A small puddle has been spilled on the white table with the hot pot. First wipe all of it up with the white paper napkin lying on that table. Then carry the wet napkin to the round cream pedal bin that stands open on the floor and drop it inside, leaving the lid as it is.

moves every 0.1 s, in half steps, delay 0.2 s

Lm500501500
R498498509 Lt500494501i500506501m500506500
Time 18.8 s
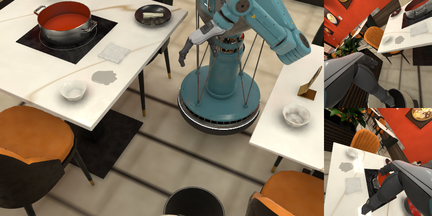C549 R463673550500600500405500470096t515488623i521606624m504606625e467638627 L526693473500600500595500530096t515512623i521394624m504394625e604692482

R493494522e495480526 Lt500489501i500511501m500512500
R486490542e494460548 Lt500489501i500512501m500512500
R482484561e493456567 Lt500488500i500512500m500512500
R477482575 Li500506500m500507500
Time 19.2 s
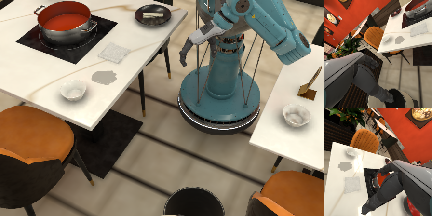C549 R462672554500600500405500470096t515488623i521606624m504606625e466634632 L526693472500600500595500530082t515502624i521405626m504405625e604692483

R475480581 Lt500488500i500506500
R475480581 Lt500498500i500501500m500502500
R478482576 Lt500496500i500502500m500502500
R481486563 Lt501482498i500512499m500508499
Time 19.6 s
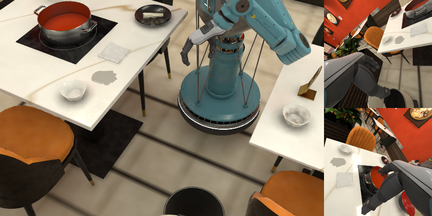C549 R457669568500600500405500470096t515488623i521606624m504606625e464631645 L526693473500600500595500530064t515491624i521413626m504411625e604692482

R487490545 Lt500499500i500502500m500503500
R492494524 Lt500495500i500505500m500504500
R496496509 Lt499509500i500496500m500499500
Li500497500m500499500
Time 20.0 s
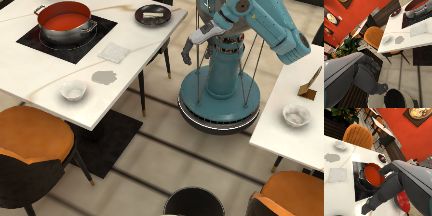C549 R454666580500600500405500470096t515488623i521606624m504606625e463631659 L526693473500600500595500530052t515485624i521419626m504417625e604692482

R500500500 Lt500506500
hold
Lt500496500i500505500m500505500
hold
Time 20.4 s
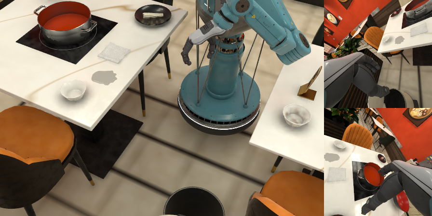C549 R453666581500600500405500470096t515488623i521606624m504606625e463631659 L526693473500600500595500530059t515490624i521416626m504416625e604692482

hold
hold
hold
hold
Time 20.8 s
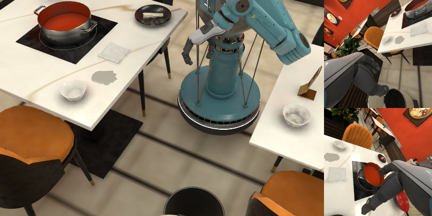C549 R453666581500600500405500470096t515488623i521606624m504606625e463631659 L526693473500600500595500530050t515486624i521421626m504421625e604692482

hold
hold
hold
hold
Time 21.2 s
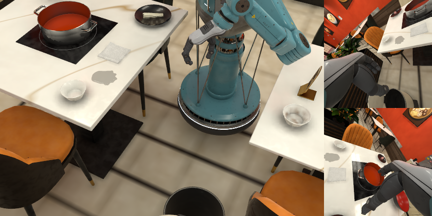C549 R453666581500600500405500470096t515488623i521606624m504606625e463631659 L526693473500600500595500530050t515486624i521421626m504421625e604692482

hold
L497502500
L493504502502502501500
L486506505505502504500e490506500
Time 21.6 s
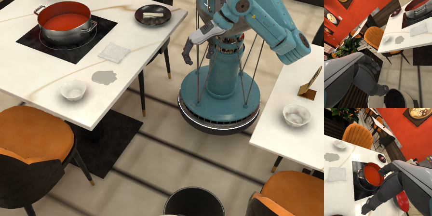C549 R453666581500600500405500470096t515488623i521606624m504606625e463631659 L526694473500600500595500530050t515486624i521421626m504421625e604692482

L480510507508504503500e483512500
L472512511509504504500e478514499
L464516515511506506500e476514499
L456518519511508506500e471518498
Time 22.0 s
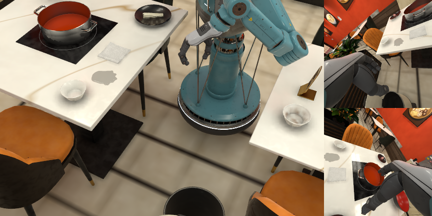C549 R453666581500600500405500470096t515488623i521606624m504606625e463631659 L523695474498600504596501528050t515486624i521421626m504421625e602693482

L449518522512508507500e464520498
L444520528514510508500e461520499
L438520533516512509500e456520499
L432520541514514508500e450520500
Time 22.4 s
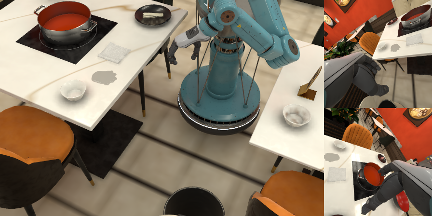C549 R453666581500600500405500470096t515488623i521606624m504606625e463631659 L511699479494599514598503522050t515486624i521421626m504421625e594697482

L425520547514514508500e446518499
L422518554514516508500e441516499
L420518560512518507500e437514501
L419516565511518506500e433510500
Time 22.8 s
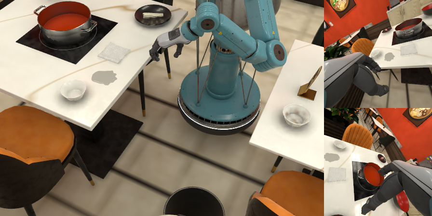C549 R454666581500600500405500470096t515488623i521606624m504606625e463631659 L496703489491596525599506512050t515486624i521421626m504421625e582701481

L422514571509520504500e433504500
L424512575506520505500e432500501
L424512578504520505500e432494501
L430512580502520504500e432488501
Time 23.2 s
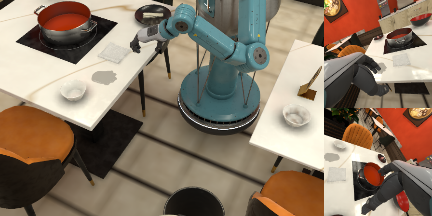C549 R453666581500600500405500470096t515488623i521606624m504606625e463631659 L481706502493594532600508500050t515486624i521421626m504421625e571701481

L436514579498520503500e432484501
L441514576495520504500e434478501
L449516572493520502500e437474501
L455516564490518500500e442468501
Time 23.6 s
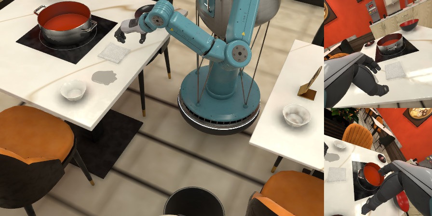C549 R453666581500600500405500470096t515488623i521606624m504606625e463631659 L467709518496595532598509485050t515486624i521421626m504421625e556699481

L461518556487516500500e444466501
L464520548486514502500e450464503
L469522539484512501500e456464502
L473520530484512501500e459464502
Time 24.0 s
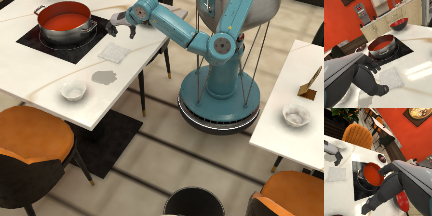C549 R453666581500600500405500470096t515488623i521606624m504606625e463631659 L457714532500597523595507470050t515486624i521421626m504421625e541691481

L478520523484510501500e464466501
L479518514484508501500e470466503
L482516507486506502500e476468502
L485514504486506502500e479472502
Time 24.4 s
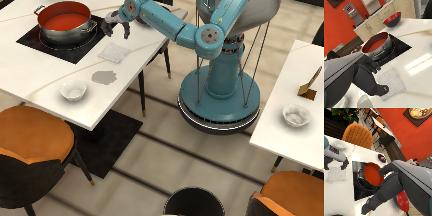C549 R453666581500600500405500470096t515488623i521606624m504606625e463631659 L451718537501599512593503463050t515486624i521421626m504421625e533683482

L487514500487504500500e482476501
L488510499489504502500e487478500
L494506498492502501500e492484501
L497504498494502501500
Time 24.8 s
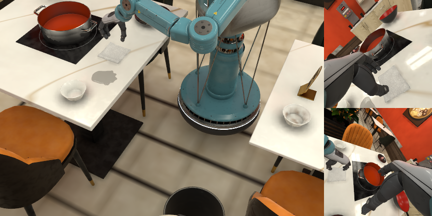C549 R453666581500600500405500470096t515488623i521606624m504606625e463631659 L449721537500600502591501459050t515486624i521421626m504421625e529678482

hold
hold
hold
L499514502
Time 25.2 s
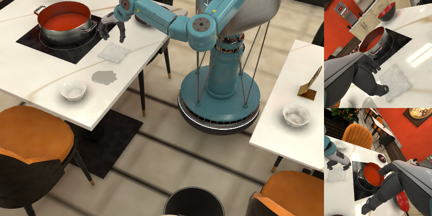C549 R453666581500600500405500470096t515488623i521606624m504606625e463631659 L448721536500600500591500458050t515486624i521421626m504421625e528677482

L496532502
L495550506
L494556508
L495550506e498518509
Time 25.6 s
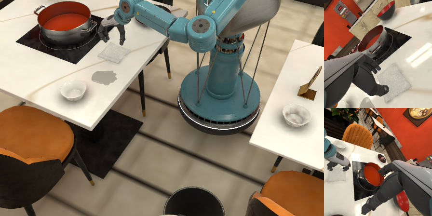C549 R453666581500600500405500470096t515488623i521606624m504606625e463631659 L448726536500600500591500458050t515486624i521421626m504421625e528678483

L496540502e498512506
L499530502
L500524503
L499520502
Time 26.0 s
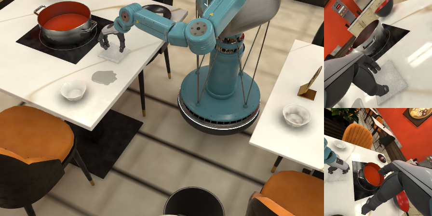C549 R453666581500600500405500470096t515488623i521606624m504606625e463631659 L447736538500600500591500458050t515486624i521421626m504421625e527683485

L500518500
L500512500
hold
hold
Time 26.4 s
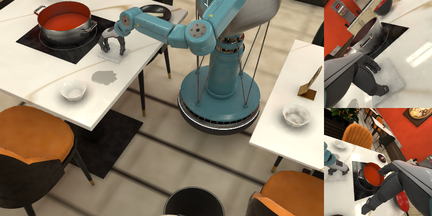C549 R454666581500600500405500470096t515488623i521606624m504606625e463631659 L447739538500600500591500458050t515486624i521421625m504421625e528684486

hold
L496508482
L490506463
L487506448
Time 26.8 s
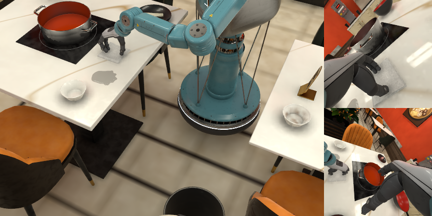C549 R454666581500600500405500470096t515488623i521606624m504606625e463631659 L446739537500600500591500458050t515486624i521421625m504421625e528684486

L485506444
L483506442
L485506444
L487506450
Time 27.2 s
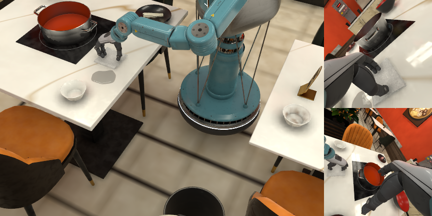C549 R454666581500600500405500470096t515488623i521606624m504606625e463631659 L443739526500600500591500458050t515486624i521421625m504421625e529683484

L487506458
L489506462
L490506463
L490506463
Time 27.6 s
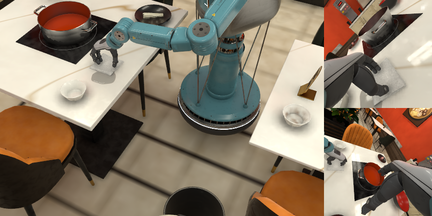C549 R454666581500600500405500470096t515488623i521606624m504606625e463631659 L440739518500600500591500458050t515486624i521421625m504421625e529682484

L490506463
L492506464
L492508464
L492508464
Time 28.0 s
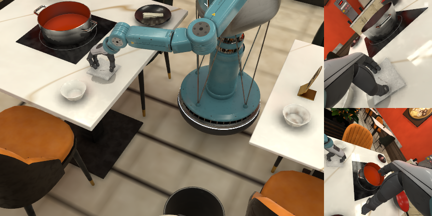C549 R454666581500600500405500470096t515488623i521606624m504606625e463631659 L438739511500600500591500458049t516486624i521421625m504421625e529681484

L492506464
L496506462
L500508463e501494496
L511508466
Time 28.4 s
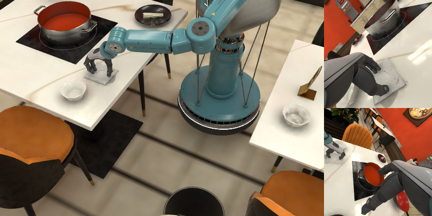C549 R454666581500600500405500470096t515488623i521606624m504606625e463631659 L436739505500600500591500458049t516486624i521421625m504421625e528681484

L522506471
L531506485
L533508499
L526508515
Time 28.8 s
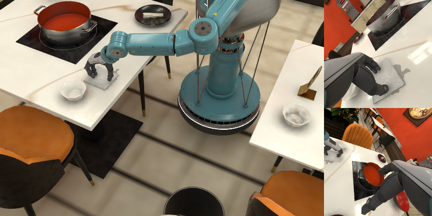C549 R453666581500600500405500470096t515488623i521606624m504606625e463631659 L439739499500600500591500459049t515484624i521420626m504421625e530680482

L517506528
L502506531
L488506529
L477506518
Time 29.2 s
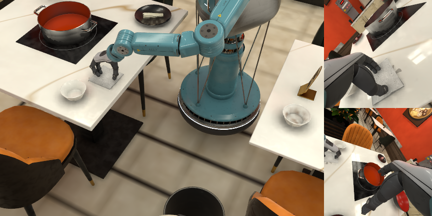C549 R454666581500600500405500470096t515488623i521606624m504606625e463631659 L443739503499600500591500459049t514486624i521422625m504421625e534680480

L472506504
L478506489
L490506480
L506506479
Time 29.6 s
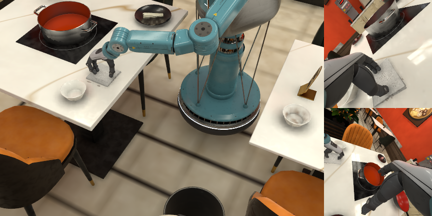C549 R454666581500600500405500470096t515488623i521606624m504606625e463631659 L438739504500600500591500458050t515487624i521422625m504421625e529681483

L516506485
L516506492
hold
hold
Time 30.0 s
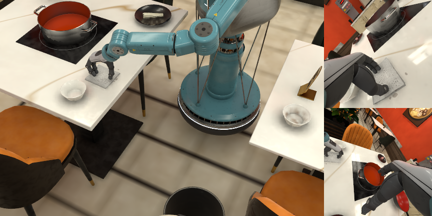C549 R454666581500600500405500470096t515488623i521606624m504606625e463631659 L439739502500600500591500459049t515485624i521420626m504421625e531681482

hold
L505504496t500497500i500505500m500504500
L508504496
L508504496t500497501i500505500m500505501
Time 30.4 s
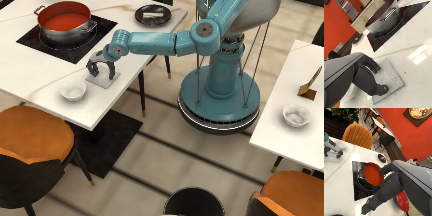C549 R453666581500600500405500470096t515488623i521606624m504606625e463631659 L440739502500600500591500459047t515484624i521421626m504422625e531681482

L508504496t500497501i500505500m500504501
L508504496t500497500i500506500m500505500
L508504496t500496500i500506500m500506500
L508504496t500496500i500506500m500506500
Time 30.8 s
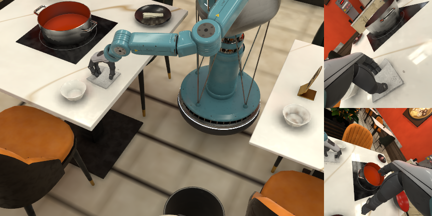C549 R454666581500600500405500470096t515488623i521606624m504606625e463631659 L441739501500600500591500458036t515479624i521428626m504427626e532681481

L508504496t500497500i500506500m500506500
L508504496t500496500i500506500m500506500
L508504496t500496500i500506500m500506500
L508504496t500496500i500507499m500506499
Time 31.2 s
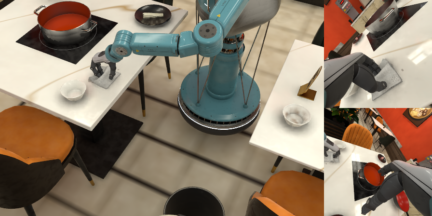C549 R454666581500600500405500470096t515488623i521606624m504606625e463631659 L442739501500600500591500458025t515474624i521434626m504434626e533681480

L508504496t500496500i500507499m500506499
L506504495t500496500i500506500m500506500
L508504496t500496500i500505500m500505500
L508504496t500496500i500505500m500505500
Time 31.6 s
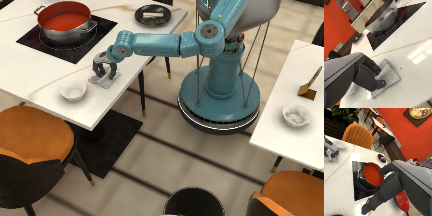C549 R453666581500600500405500470096t515488623i521606624m504606625e463631659 L443739500500600500591500459013t515469624i521441625m504440625e534681479

L508504496t500496500i500506500m500506500
L508504496t500496500i500506500m500505500
L508504496t500495500i500508498m500506499
L508504496t500494500i500508498m500506499
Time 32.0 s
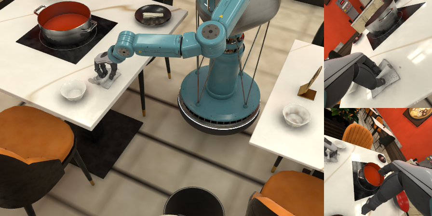C549 R453666581500600500405500470096t515488623i521606624m504606625e463631659 L444738500500600500591500458005t515466625i521445627m504446626e535681479

L507504498t500494500m500505500
Lt500497499i499502499m500501499
L504506498t502481493i498512495m500507496
Lt504467484i497522489m501512493
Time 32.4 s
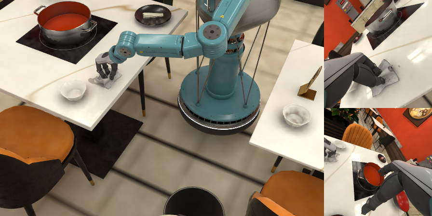C549 R454666581500600500405500470096t515488623i521606624m504606625e463631659 L445738499500600500591500459000t515463625i522449626m504450626e536680478

L502502497t506458476i496529484m502516491
L501490498
L502476497
L502460494e503476490
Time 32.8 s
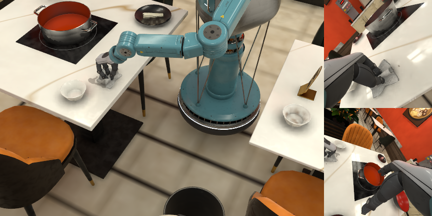C549 R453666581500600500405500470096t515488623i521606624m504606625e463631659 L445738499500600500591500458000t515462625i522450626m503453625e537680478

L501448488
L502434481
L501428478
L501436476500494500500
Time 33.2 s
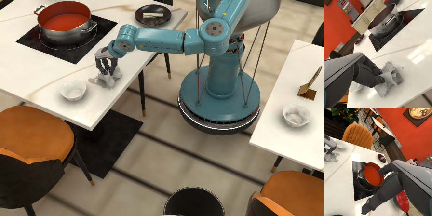C549 R453666581500600500405500470096t515488623i521606624m504606625e463631659 L446727497500600500591500458000t515462625i522450626m503453625e538675476

L497448478500486500500
L496462479500480500500
L496472482500476500500
L498478483500474500500
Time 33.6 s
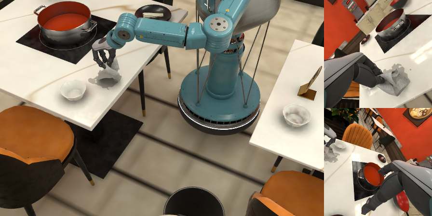C549 R453666581500600500405500470096t515488623i521606624m504606625e463631659 L445716492500600500594500466000t515462625i522450626m503453625e539670474

L496480485500472500500
L495480484500472500500
L493480482500474500500
L494480481500474500500
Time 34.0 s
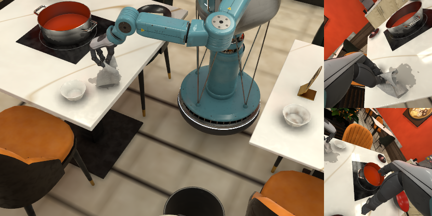C549 R453666581500600500405500470096t515488623i521606624m504606625e463631659 L445711488500600500599500486000t515462625i522450626m503454625e539668473

L496480482500474500500
L496480482500474500500e498484499
L495482484500474500500
L495486486500478500500
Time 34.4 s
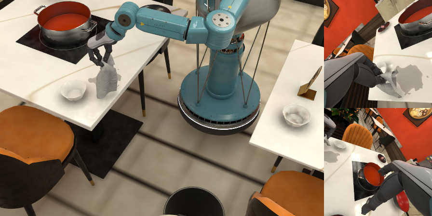C549 R453666581500600500405500470096t515488623i521606624m504606625e463631659 L444708485500600500600500502000t515462625i522450626m503454625e539667473

L497490490500484500500
L498494493
hold
hold
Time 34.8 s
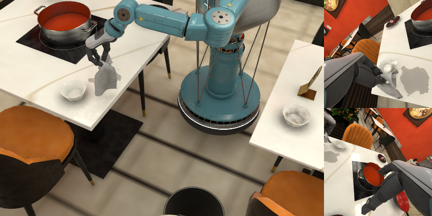C549 R453666581500600500405500470096t515488623i521606624m504606625e463631659 L443705482500600500599500516000t515462625i522450626m503454625e538665473

hold
hold
hold
hold
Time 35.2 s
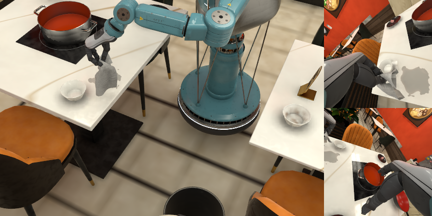C549 R453666581500600500405500470096t515488623i521606624m504606625e463631659 L443705482500600500599500516000t515462625i522450626m503454625e538665473

hold
hold
hold
hold
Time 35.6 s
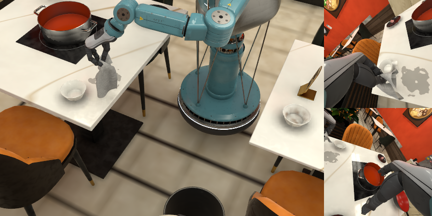C549 R453666581500600500405500470096t515488623i521606624m504606625e463631659 L443705482500600500599500516000t515462625i522450626m503454625e538665473

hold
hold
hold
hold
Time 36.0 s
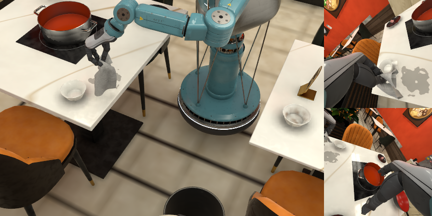C549 R453666581500600500405500470096t515488623i521606624m504606625e463631659 L443705482500600500599500516000t515462625i522450626m503454625e538665473

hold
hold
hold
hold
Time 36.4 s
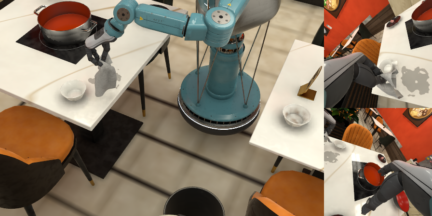C549 R453666581500600500405500470096t515488623i521606624m504606625e463631659 L443705482500600500599500516000t515462625i522450626m503454625e538665473

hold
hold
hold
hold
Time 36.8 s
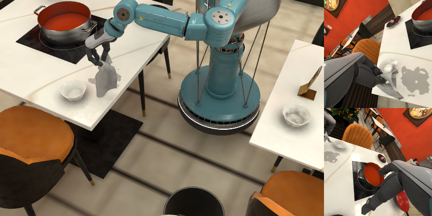C549 R453666581500600500405500470096t515488623i521606624m504606625e463631659 L443705482500600500599500516000t515462625i522450626m503454625e538665473

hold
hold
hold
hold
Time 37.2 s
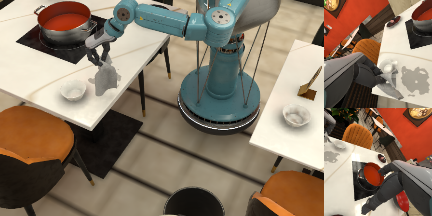C549 R453666581500600500405500470096t515488623i521606624m504606625e463631659 L443705482500600500599500516000t515462625i522450626m503454625e538665473

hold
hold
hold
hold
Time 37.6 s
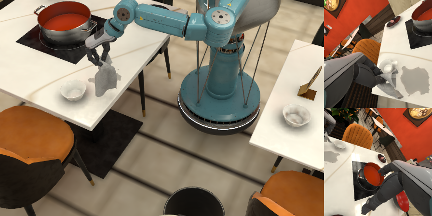C549 R453666581500600500405500470096t515488623i521606624m504606625e463631659 L443705482500600500599500516000t515462625i522450626m503454625e538665473

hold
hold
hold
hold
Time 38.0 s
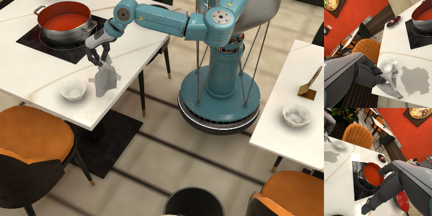C549 R453666581500600500405500470096t515488623i521606624m504606625e463631659 L443705482500600500599500516000t515462625i522450626m503454625e538665473

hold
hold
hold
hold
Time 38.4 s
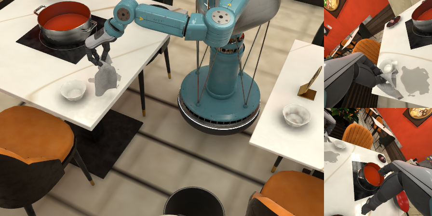C549 R453666581500600500405500470096t515488623i521606624m504606625e463631659 L443705482500600500599500516000t515462625i522450626m503454625e538665473

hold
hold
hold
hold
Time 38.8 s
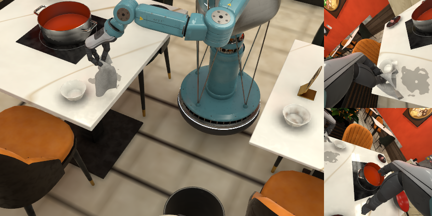C549 R453666581500600500405500470096t515488623i521606624m504606625e463631659 L443705482500600500599500516000t515462625i522450626m503454625e538665473

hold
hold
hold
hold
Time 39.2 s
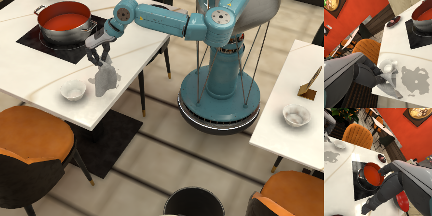C549 R453666581500600500405500470096t515488623i521606624m504606625e463631659 L443705482500600500599500516000t515461625i522450626m503454625e538665473

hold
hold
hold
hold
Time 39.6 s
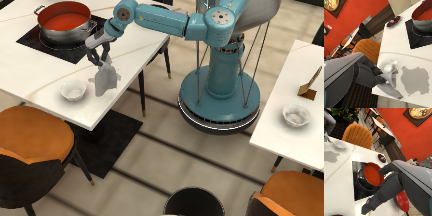C549 R453666581500600500405500470096t515488623i521606624m504606625e463631659 L443705482500600500599500516000t515461625i522450626m503454625e538665473

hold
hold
L502520504
L506542509
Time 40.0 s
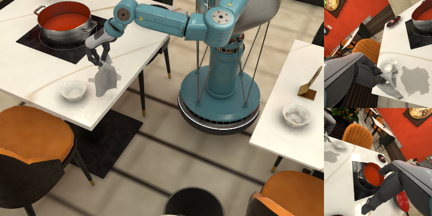C549 R453666581500600500405500470096t515488623i521606624m504606625e463631659 L443705482500600500599500516000t515461625i522450626m503454625e538665473

L509562512
L510570513
L512576514
L512576514
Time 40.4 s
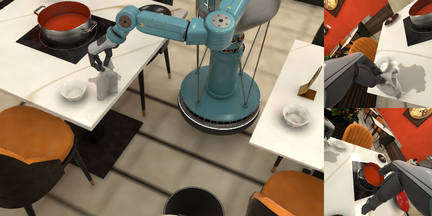C549 R453666581500600500405500470096t515488623i521606624m504606625e463631659 L444716484500600500599500516000t515461625i522450626m503454625e540669473

L510576513e505524504
L509574514
L502562514
L491544516
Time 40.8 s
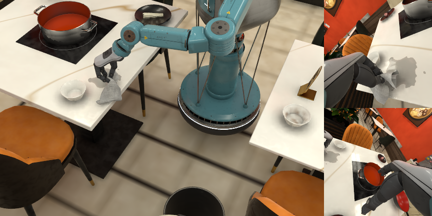C549 R453666581500600500405500470096t515488623i521606624m504606625e463631659 L447732487500600500599500516000t515461625i522450626m503454625e541675474

L479522514
L470508513
L465502514
L465502514
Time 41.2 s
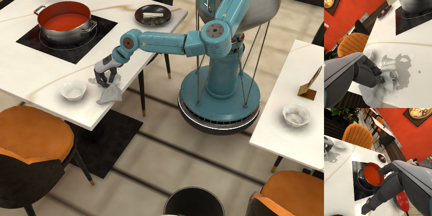C549 R453666581500600500405500470096t515488623i521606624m504606625e463631659 L444738490500600500599500516000t515462625i522450626m503454624e539678476

L465502514
L465502514
L465502514
L469502515
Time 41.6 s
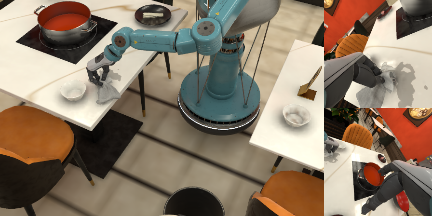C549 R454666581500600500405500470096t515488623i521606624m504606625e463631659 L436738493500600500599500516000t515462625i522450626m503454624e530679482

L488502516
L508500519
L525502516
L534502515
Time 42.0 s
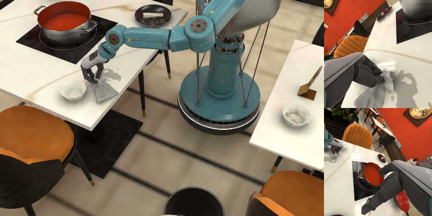C549 R453666581500600500405500470096t515488623i521606624m504606625e463631659 L433738496500600500599500516000t515461625i522450626m503454625e527680484

L536500512
L536500512
L536502512e523494482
L536502512
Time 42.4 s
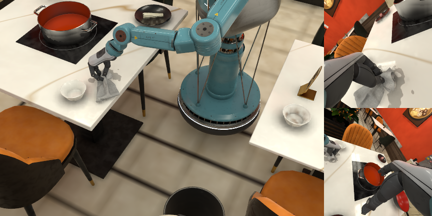C549 R453666581500600500405500470096t515488623i521606624m504606625e463631659 L440738499500600500599500516000t515461625i522450626m503454625e533680480

L534500511
L534500511
L533500512
L532500514
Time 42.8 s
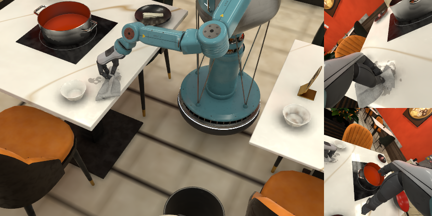C549 R453666581500600500405500470096t515488623i521606624m504606625e463631659 L447738502500600500599500516000t515461625i522450626m503454625e538680477

L521502516
L505500516
L485500516
L472500514
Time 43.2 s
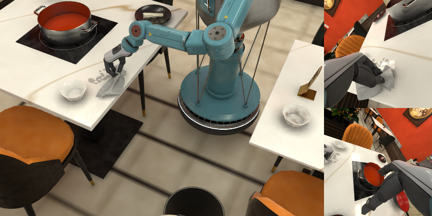C549 R453666581500600500405500470096t515488623i521606624m504606625e463631659 L452738505500600500599500516000t515461625i522450626m503454625e541680476

L464500511
L463500510
L463500510
L464500511
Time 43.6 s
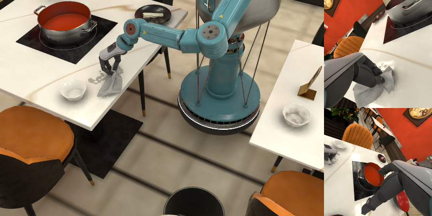C549 R453666581500600500405500470096t515488623i521606624m504606625e463631659 L446738507500600500599500516000t515461625i522450626m503454624e536681478

L464500511
L466500512
L480500517
L496500522
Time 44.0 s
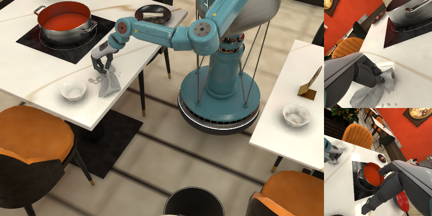C549 R453666581500600500405500470096t515488623i521606624m504606625e463631659 L438738510500600500599500516000t515461625i522450626m503454624e528682484

L514500521
L526502522e510498490
L533502519
L533500519
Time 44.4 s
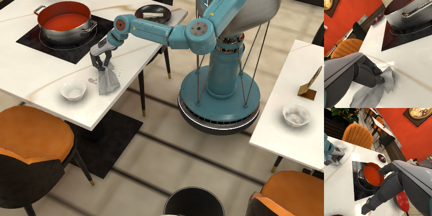C549 R453666581500600500405500470096t515488623i521606624m504606625e463631659 L439738514500600500599500516000t515461625i522450626m503454625e528682484

L528500523
L520500527
L505500531
L492500531
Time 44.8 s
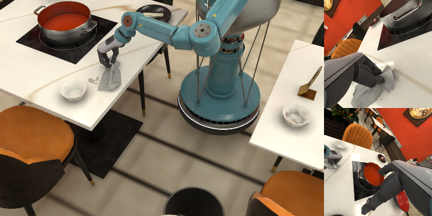C549 R453666581500600500405500470096t515488623i521606624m504606625e463631659 L445738519500600500599500516000t515461625i522450626m503454625e531683483

L483500532
L479498532
L478496529
L478492529
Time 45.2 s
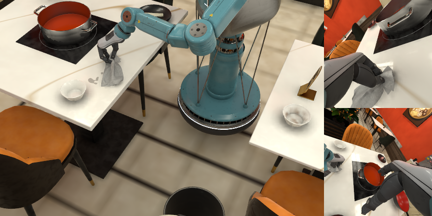C549 R453666581500600500405500470096t515488623i521606624m504606625e463631659 L442738526500600500599500516000t515461625i522450626m503454625e526684487

L481484528
L484472525
L490458517
L495446514e484472501
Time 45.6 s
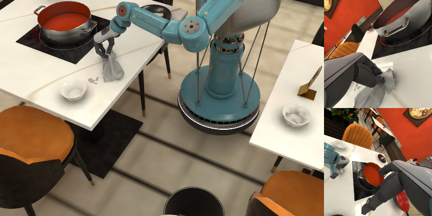C549 R453666581500600500405500470096t515488623i521606624m504606625e463631659 L438735531500600500599500516000t515461625i522450626m503454625e522683491

L498440509
L501440506
L502440501
L502440497
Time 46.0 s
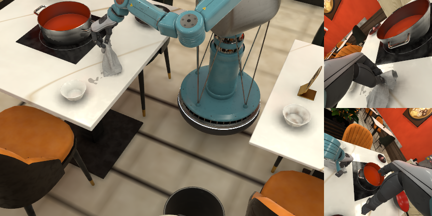C549 R453666581500600500405500470096t515488623i521606624m504606625e463631659 L438725533500600500599500516000t515461625i522450626m503454625e519679491

L506436489
L512432481
L516426472e510460477
L520426463e516458472
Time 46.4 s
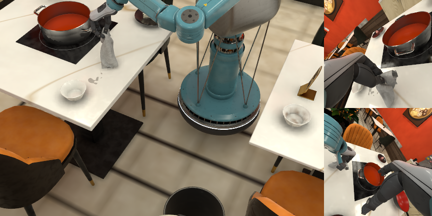C549 R453666581500600500405500470096t515488623i521606624m504606625e463631659 L439709531500600500599500516000t515461625i522450626m503454625e519672488

L525430454
L531440445
L536452435
L545466423
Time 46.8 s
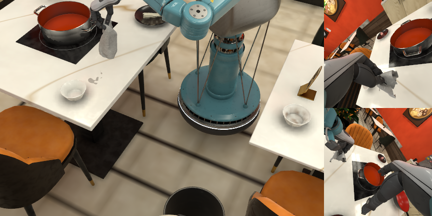C549 R453666581500600500405500470096t515488623i521606624m504606625e463631659 L444695522499600500599501516000t515461625i522450626m503454625e525665481

L553482412
L558496406
L559502404e588490459
L559502404e588488466
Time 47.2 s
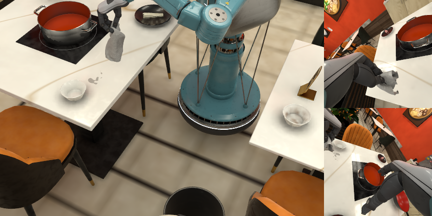C549 R453666581500600500405500470096t515488623i521606624m504606625e463631659 L455690504499600500599501516000t515461625i522450626m503454625e539663472

L556502407e589488471
L552504414
L540502433
L527500453
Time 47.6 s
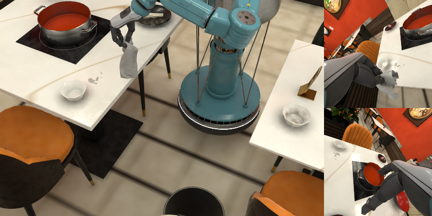C549 R454666581500600500405500470096t515488623i521606624m504606625e463631659 L466691487499600500599500516000t515461625i522450626m503454625e554661467

L515502476
hold
L500500500
hold
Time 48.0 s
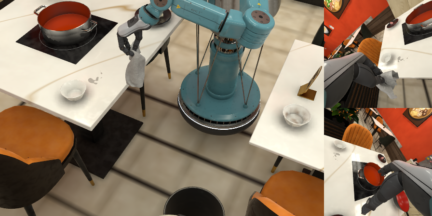C549 R453666581500600500405500470096t515488623i521606624m504606625e463631659 L471691479500600500599500516000t515461625i522450626m503454625e563660465

hold
L500500500
hold
hold
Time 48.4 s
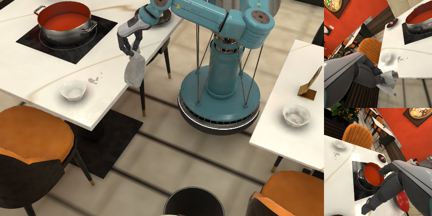C549 R453666581500600500405500470096t515488623i521606624m504606625e463631659 L471691479500600500599500516000t515461625i522450626m503454625e563660465

hold
hold
hold
hold
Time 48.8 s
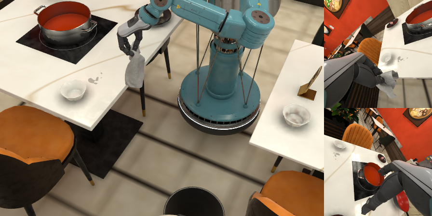C549 R453666581500600500405500470096t515488623i521606624m504606625e463631659 L471691479500600500599500516000t515461625i522450626m503454625e563660465

hold
hold
hold
hold
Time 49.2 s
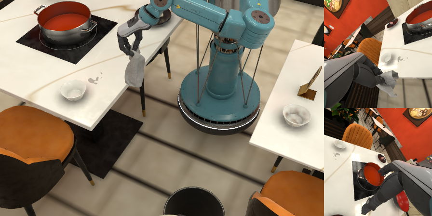C549 R453666581500600500405500470096t515488623i521606624m504606625e463631659 L471691479500600500599500516000t515461625i522450626m503454625e563660465

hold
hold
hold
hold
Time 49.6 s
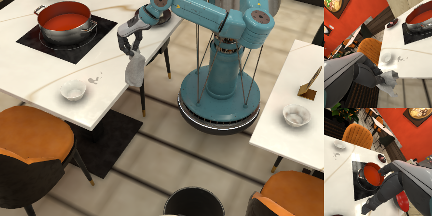C549 R453666581500600500405500470096t515488623i521606624m504606625e463631659 L471691479500600500599500516000t515461625i522450626m503454625e563660465

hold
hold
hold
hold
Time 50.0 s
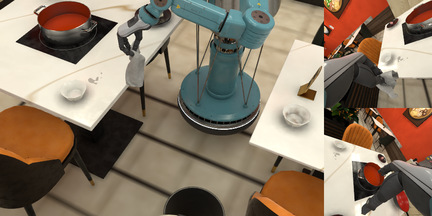C549 R453666581500600500405500470096t515488623i521606624m504606625e463631659 L471691479500600500599500516000t515461625i522450626m503454625e563660465

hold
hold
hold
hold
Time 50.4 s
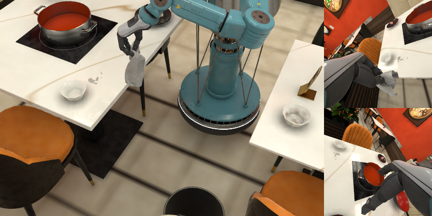C549 R453666581500600500405500470096t515488623i521606624m504606625e463631659 L471691479500600500599500516000t515461625i522450626m503454625e563660465

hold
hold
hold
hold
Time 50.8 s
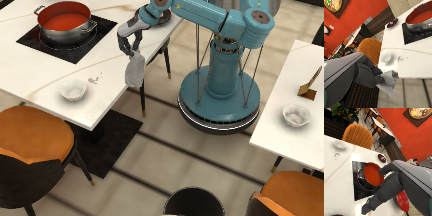C549 R453666581500600500405500470096t515488623i521606624m504606625e463631659 L471691479500600500599500516000t515461625i522450626m503454625e563660465

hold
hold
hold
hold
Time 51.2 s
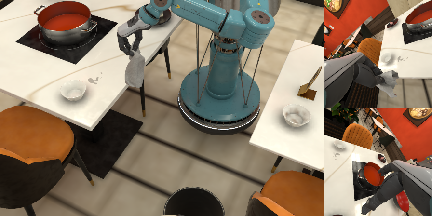C549 R453666581500600500405500470096t515488623i521606624m504606625e463631659 L471691479500600500599500516000t515461625i522450626m503454625e563660465

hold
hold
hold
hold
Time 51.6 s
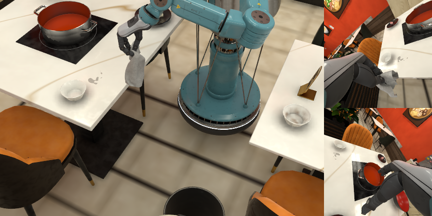C549 R453666581500600500405500470096t515488623i521606624m504606625e463631659 L471691479500600500599500516000t515461625i522450626m503454625e563660465

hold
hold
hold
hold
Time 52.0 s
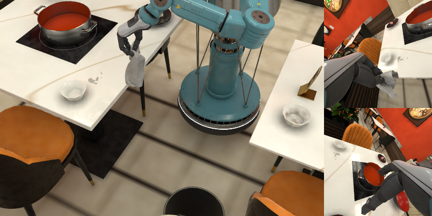C549 R453666581500600500405500470096t515488623i521606624m504606625e463631659 L471691479500600500599500516000t515461625i522450626m503454625e563660465

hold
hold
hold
L482510504500506500500
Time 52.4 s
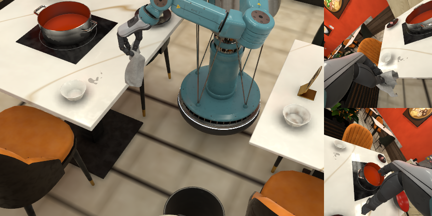C549 R453666581500600500405500470096t515488623i521606624m504606625e463631659 L471691479500600500599500516000t515461625i522450626m503454625e563660465

L460522510500512500500
L435536517498522499500
L420544520500528500500
L410550523500532500500
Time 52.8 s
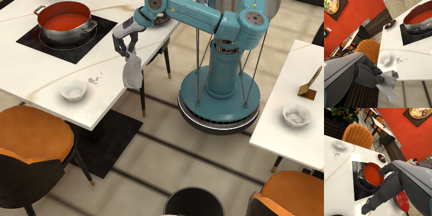C549 R453666581500600500405500470096t515488623i521606624m504606625e463631659 L463695481500600500600500508000t515461625i522450626m503454625e556663466

L409552525499532502500
L414554525499532502500
L424558525499532502500
L438560523499522502500
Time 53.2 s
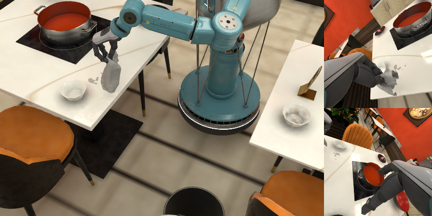C549 R453666581500600500405500470096t515488623i521606624m504606625e463631659 L445706486501600500599499484000t515461625i522450626m503454625e539668473

L452560521e455518534
L463562520e468518529
L468564519
L473570520
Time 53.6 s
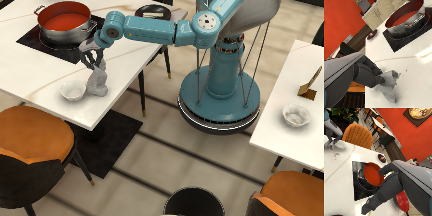C549 R453666581500600500405500470096t515488623i521606624m504606625e463631659 L434719490500600500597500475000t515461625i522450626m503454625e528673481

L476568519
L480564520
L482556521
L485538524
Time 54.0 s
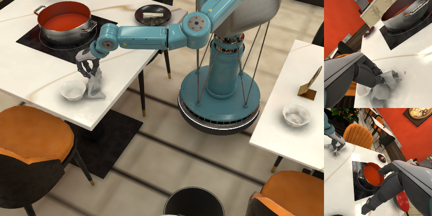C549 R453666581500600500405500470096t515488623i521606624m504606625e463631659 L428733494500600500597500475000t515461625i522450626m503454625e522679488

L488518526
L491506528
L491502533
L492502534
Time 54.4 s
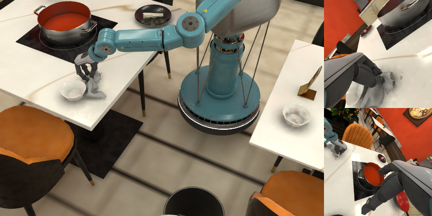C549 R454666581500600500405500470096t515488623i521606624m504606625e463631659 L426738500500600500597500475000t515461625i522450626m503454625e519681492

L495502534
L501502533
L502500534
L505500534
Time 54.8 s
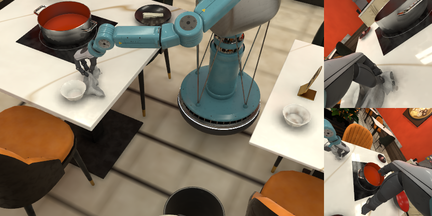C549 R454666581500600500405500470096t515488623i521606624m504606625e463631659 L425738507500600500597500475000t515461625i522450626m503454625e518682493

L509502534e504498495
L512500534
L512500534
L512502534
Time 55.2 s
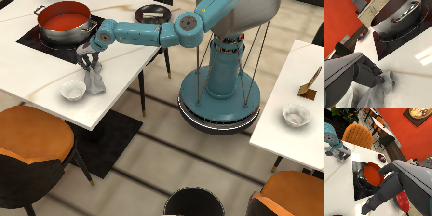C549 R454666581500600500405500470096t515488623i521606624m504606625e463631659 L426738514500600499597500475000t515461625i522450626m503454625e519682493

L512498531
L512492531
L511486528
L508470523
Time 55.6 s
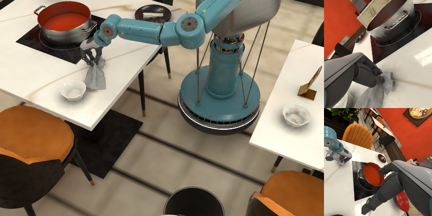C549 R453666581500600500405500470096t515488623i521606624m504606625e463631659 L429737521500600500597500475000t515461625i522450626m503454625e520682492

L507452518
L504442511
L505440506
L503438502
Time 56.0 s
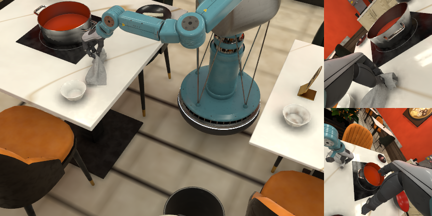C549 R453666581500600500405500470096t515488623i521606624m504606625e463631659 L430729525500600500597500475000t515461625i522450626m503454625e520680490

L506438502
L508436496501498498500e501468486
L510436490501494498500e503466482
L516430479500488500500e508466479
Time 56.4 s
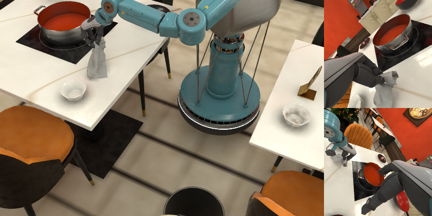C549 R453666581500600500405500470096t515488623i521606624m504606625e463631659 L431716525500600500597500476000t515461625i522450626m503454625e520674488

L520424473500484500500e515466476
L526422462500480500500e519464474
L531430455500480500500
L539444444500480500500
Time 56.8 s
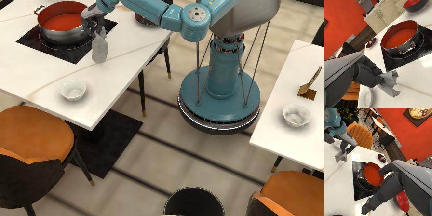C549 R453666581500600500405500470096t515488623i521606624m504606625e463631659 L435702521500600500599500484000t515461625i522450626m503454625e522669485

L549456434501480498500
L562472427501480498500
L571488418500480500500
L576500415498482499500
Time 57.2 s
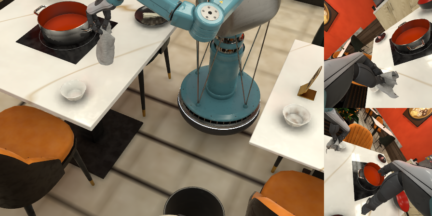C549 R453666581500600500405500470096t515488623i521606624m504606625e463631659 L446691506500600500600500501000t515461625i522450626m503454625e533663475

L577502413500482497500e591488461
L574502418501482498500
L570502423500484500500
L555504439498488499500
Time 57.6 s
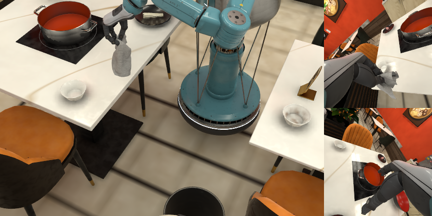C549 R453666581500600500405500470096t515488623i521606624m504606625e463631659 L460691490500600500599500513000t515461624i522450626m503454624e547662469

L537502457500490500500t506459477
L518502479
hold
L500500500500500497500
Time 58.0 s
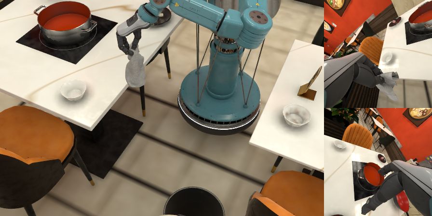C549 R453666581500600500405500470096t515488623i521606624m504606625e463631659 L470691479499600500598501522000t515461624i522450626m503454625e562660465

hold
hold
hold
hold
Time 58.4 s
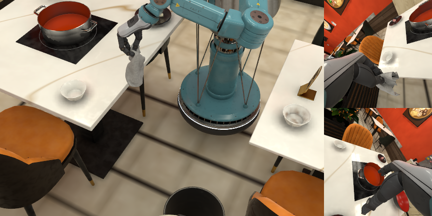C549 R453666581500600500405500470096t515488623i521606624m504606625e463631659 L471691479501600500598499522000t515461624i522450626m503454625e563660465

hold
hold
hold
hold
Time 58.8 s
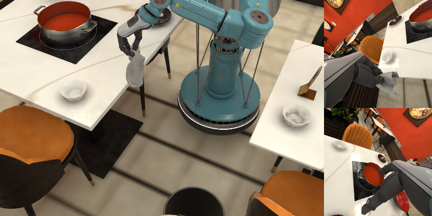C549 R453666581500600500405500470096t515488623i521606624m504606625e463631659 L471691479501600500598499522000t515461624i522450626m503454625e563660465

hold
hold
hold
hold
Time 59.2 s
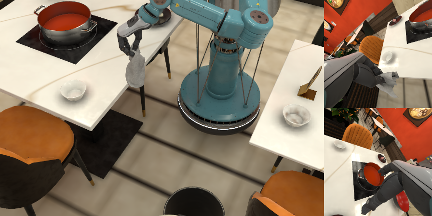C549 R453666581500600500405500470096t515488623i521606624m504606625e463631659 L471691479501600500598499522000t515461624i522450626m503454625e563660465

L507510490499496502500
L517522478499492502500
L530538463499486502500
L537550453499482502500
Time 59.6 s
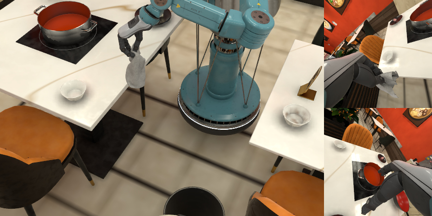C549 R453666581500600500405500470096t515488623i521606624m504606625e463631659 L472693478500600500597500523000t515461624i522450626m503454625e563660465

L545562443499478502500
L548568439498476503500
L552570437498476503500
L552572437498476503500
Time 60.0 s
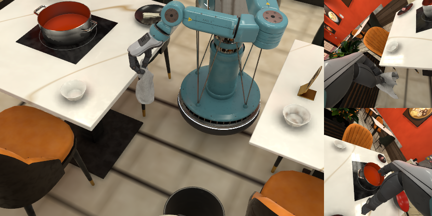C549 R453666581500600500405500470096t515488623i521606624m504606625e463631659 L481706466498600498592502539000t515461624i522450626m503454624e577660465

L549572437498474503500
L548574439497474500500
L548576439497474500500
L547578440496472502500
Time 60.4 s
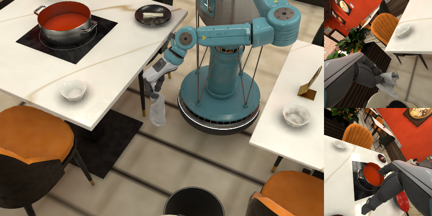C549 R453666581500600500405500470096t515488623i521606624m504606625e463631659 L490719454497600497585504553000t515461624i522450626m503454624e584658465

L545580443498472503500
L543580445498472503500
L543582445498474503500
L542584447496474502500
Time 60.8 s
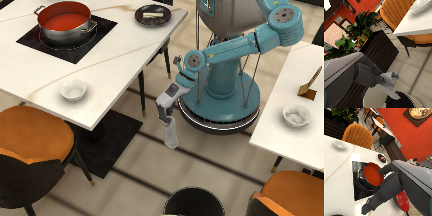C549 R453666581500600500405500470096t515488623i521606624m504606625e463631659 L500736442497600495573506568000t515461624i522450626m503454624e587659466

L540588450496474502500i495529484
L539588451496476502500
L537588453498476503500t506459477
L536590455498474503500i495529483e468548506
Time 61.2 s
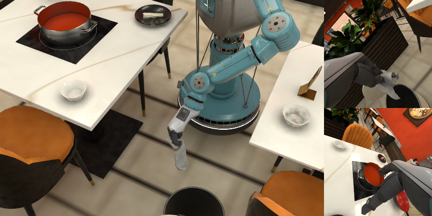C549 R453666581500600500405500470096t515488623i521606624m504606625e463631659 L510756429496600491557509582000t515461624i522450626m503454624e583666466

L535592456496474502500e460556510
L532592457496476502500
L533596459499476502500
L529596462499476502500
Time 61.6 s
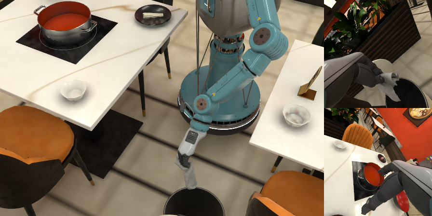C549 R453666581500600500405500470096t515488623i521606624m504606625e463631659 L518775420496599489542512590000t515461624i522450626m503454624e576678468

L525586466496476502500
L523574472496478502500
L518556479497484500500
L511538486499490502500
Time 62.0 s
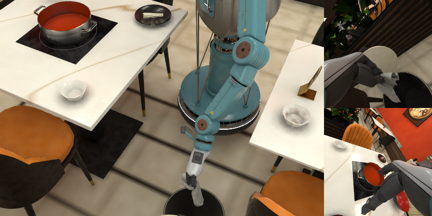C549 R453666581500600500405500470096t515488623i521606624m504606625e463631659 L524794413497599487526513596000t515461624i522450626m503454624e565695477

L504518491499494502500
L501506496
hold
hold
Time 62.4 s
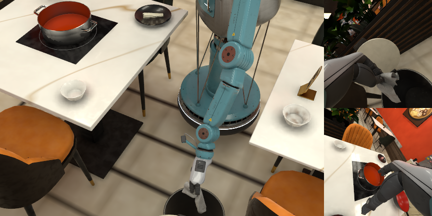C549 R453666581500600500405500470096t515488623i521606624m504606625e463631659 L525799411497599487521514597000t515461624i522450626m503454624e559703483

hold
hold
hold
hold
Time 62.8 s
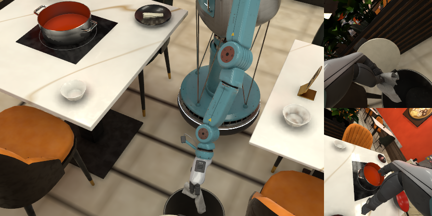C549 R453666581500600500405500470096t515488623i521606624m504606625e463631659 L525799411497599487521514597000t515461624i522450626m503454624e558703484

hold
hold
hold
hold
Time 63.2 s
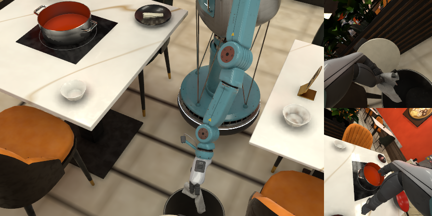C549 R453666581500600500405500470096t515488623i521606624m504606625e463631659 L525799411497599487521514597000t515461624i522450626m503454624e558703484

hold
Lt506459477
Lt504468484i497521489m501505496
Lt501499498i499493500m500481502
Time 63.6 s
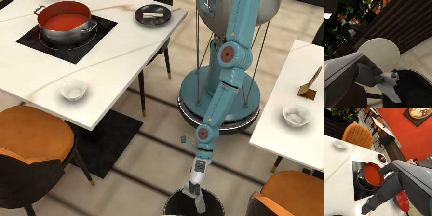C549 R453666581500600500405500470096t515488623i521606624m504606625e463631659 L525799411497599487521514597000t515461624i522450626m503454624e558703484

Lt500531501i500463501m500461502
Lt501540500i500463500m500464501
Lt500536500i499472499m502478500
Lt500516499i499487498m501487499
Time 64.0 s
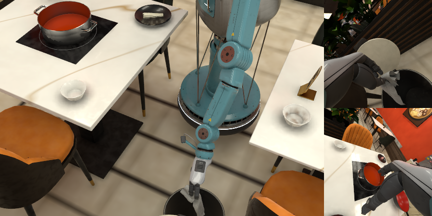C549 R453666581500600500405500470096t515488623i521606624m504606625e463631659 L525799411497599487521514597047t515483626i522420627m503421627e558703484

Lt500504499i500495499
hold
L500498500
hold
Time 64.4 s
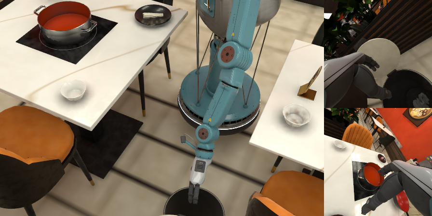C549 R453666581500600500405500470096t515488623i521606624m504606625e463631659 L525799411497599487521514597075t515498624i521408626m504409626e558703484

L502498501
L502496501
L498484506
L493468512
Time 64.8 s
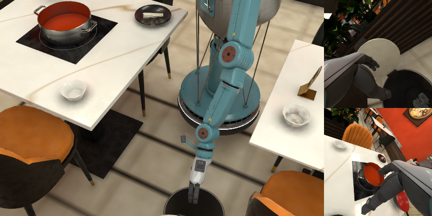C549 R453666581500600500405500470096t515488623i521606624m504606625e463631659 L525798411497599487521514597075t515498624i521408625m504408626e559702483

L489444524
L487424535e555416446
L485412541
L485412544
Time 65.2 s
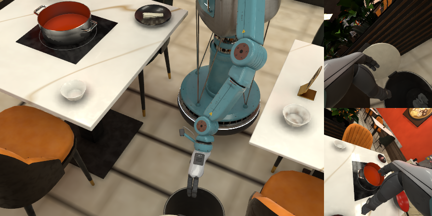C549 R453666581500600500405500470096t515488623i521606624m504606625e463631659 L523790414497599486521514597075t515498624i521408625m504408626e567694476

L485424536
L488444526
L494470515
L497488508
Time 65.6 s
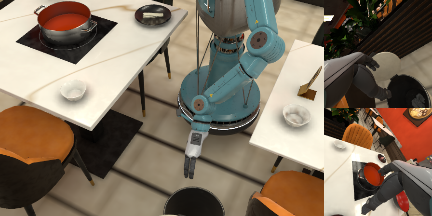C549 R454666581500600500405500470096t515488623i521606624m504606625e463631659 L520771423497599486521514597075t515498624i521408625m504408626e577677468

hold
hold
hold
hold
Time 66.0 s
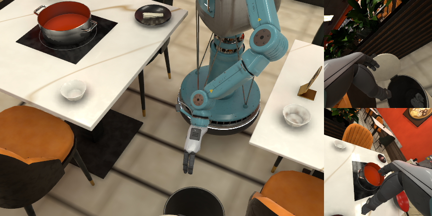C549 R453666581500600500405500470096t515488623i521606624m504606625e463631659 L520770424497599486521514597075t515498624i521408625m504408626e578676468

hold
hold
hold
hold
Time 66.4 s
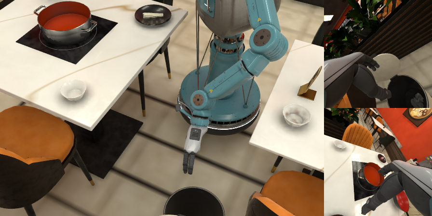C549 R453666581500600500405500470096t515488623i521606624m504606625e463631659 L520770424497599487521514597075t515498624i521408625m504408626e578676468

hold
hold
hold
hold
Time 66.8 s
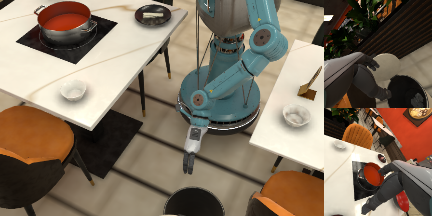C549 R453666581500600500405500470096t515488623i521606624m504606625e463631659 L520770424497599487521514597075t515498624i521408625m504408626e578676468

hold
hold
hold
hold
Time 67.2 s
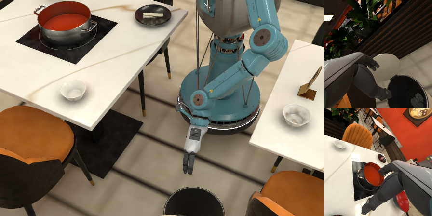C549 R453666581500600500405500470096t515488623i521606624m504606625e463631659 L520770424497599487521514597075t515498624i521408625m504408626e578676468

done
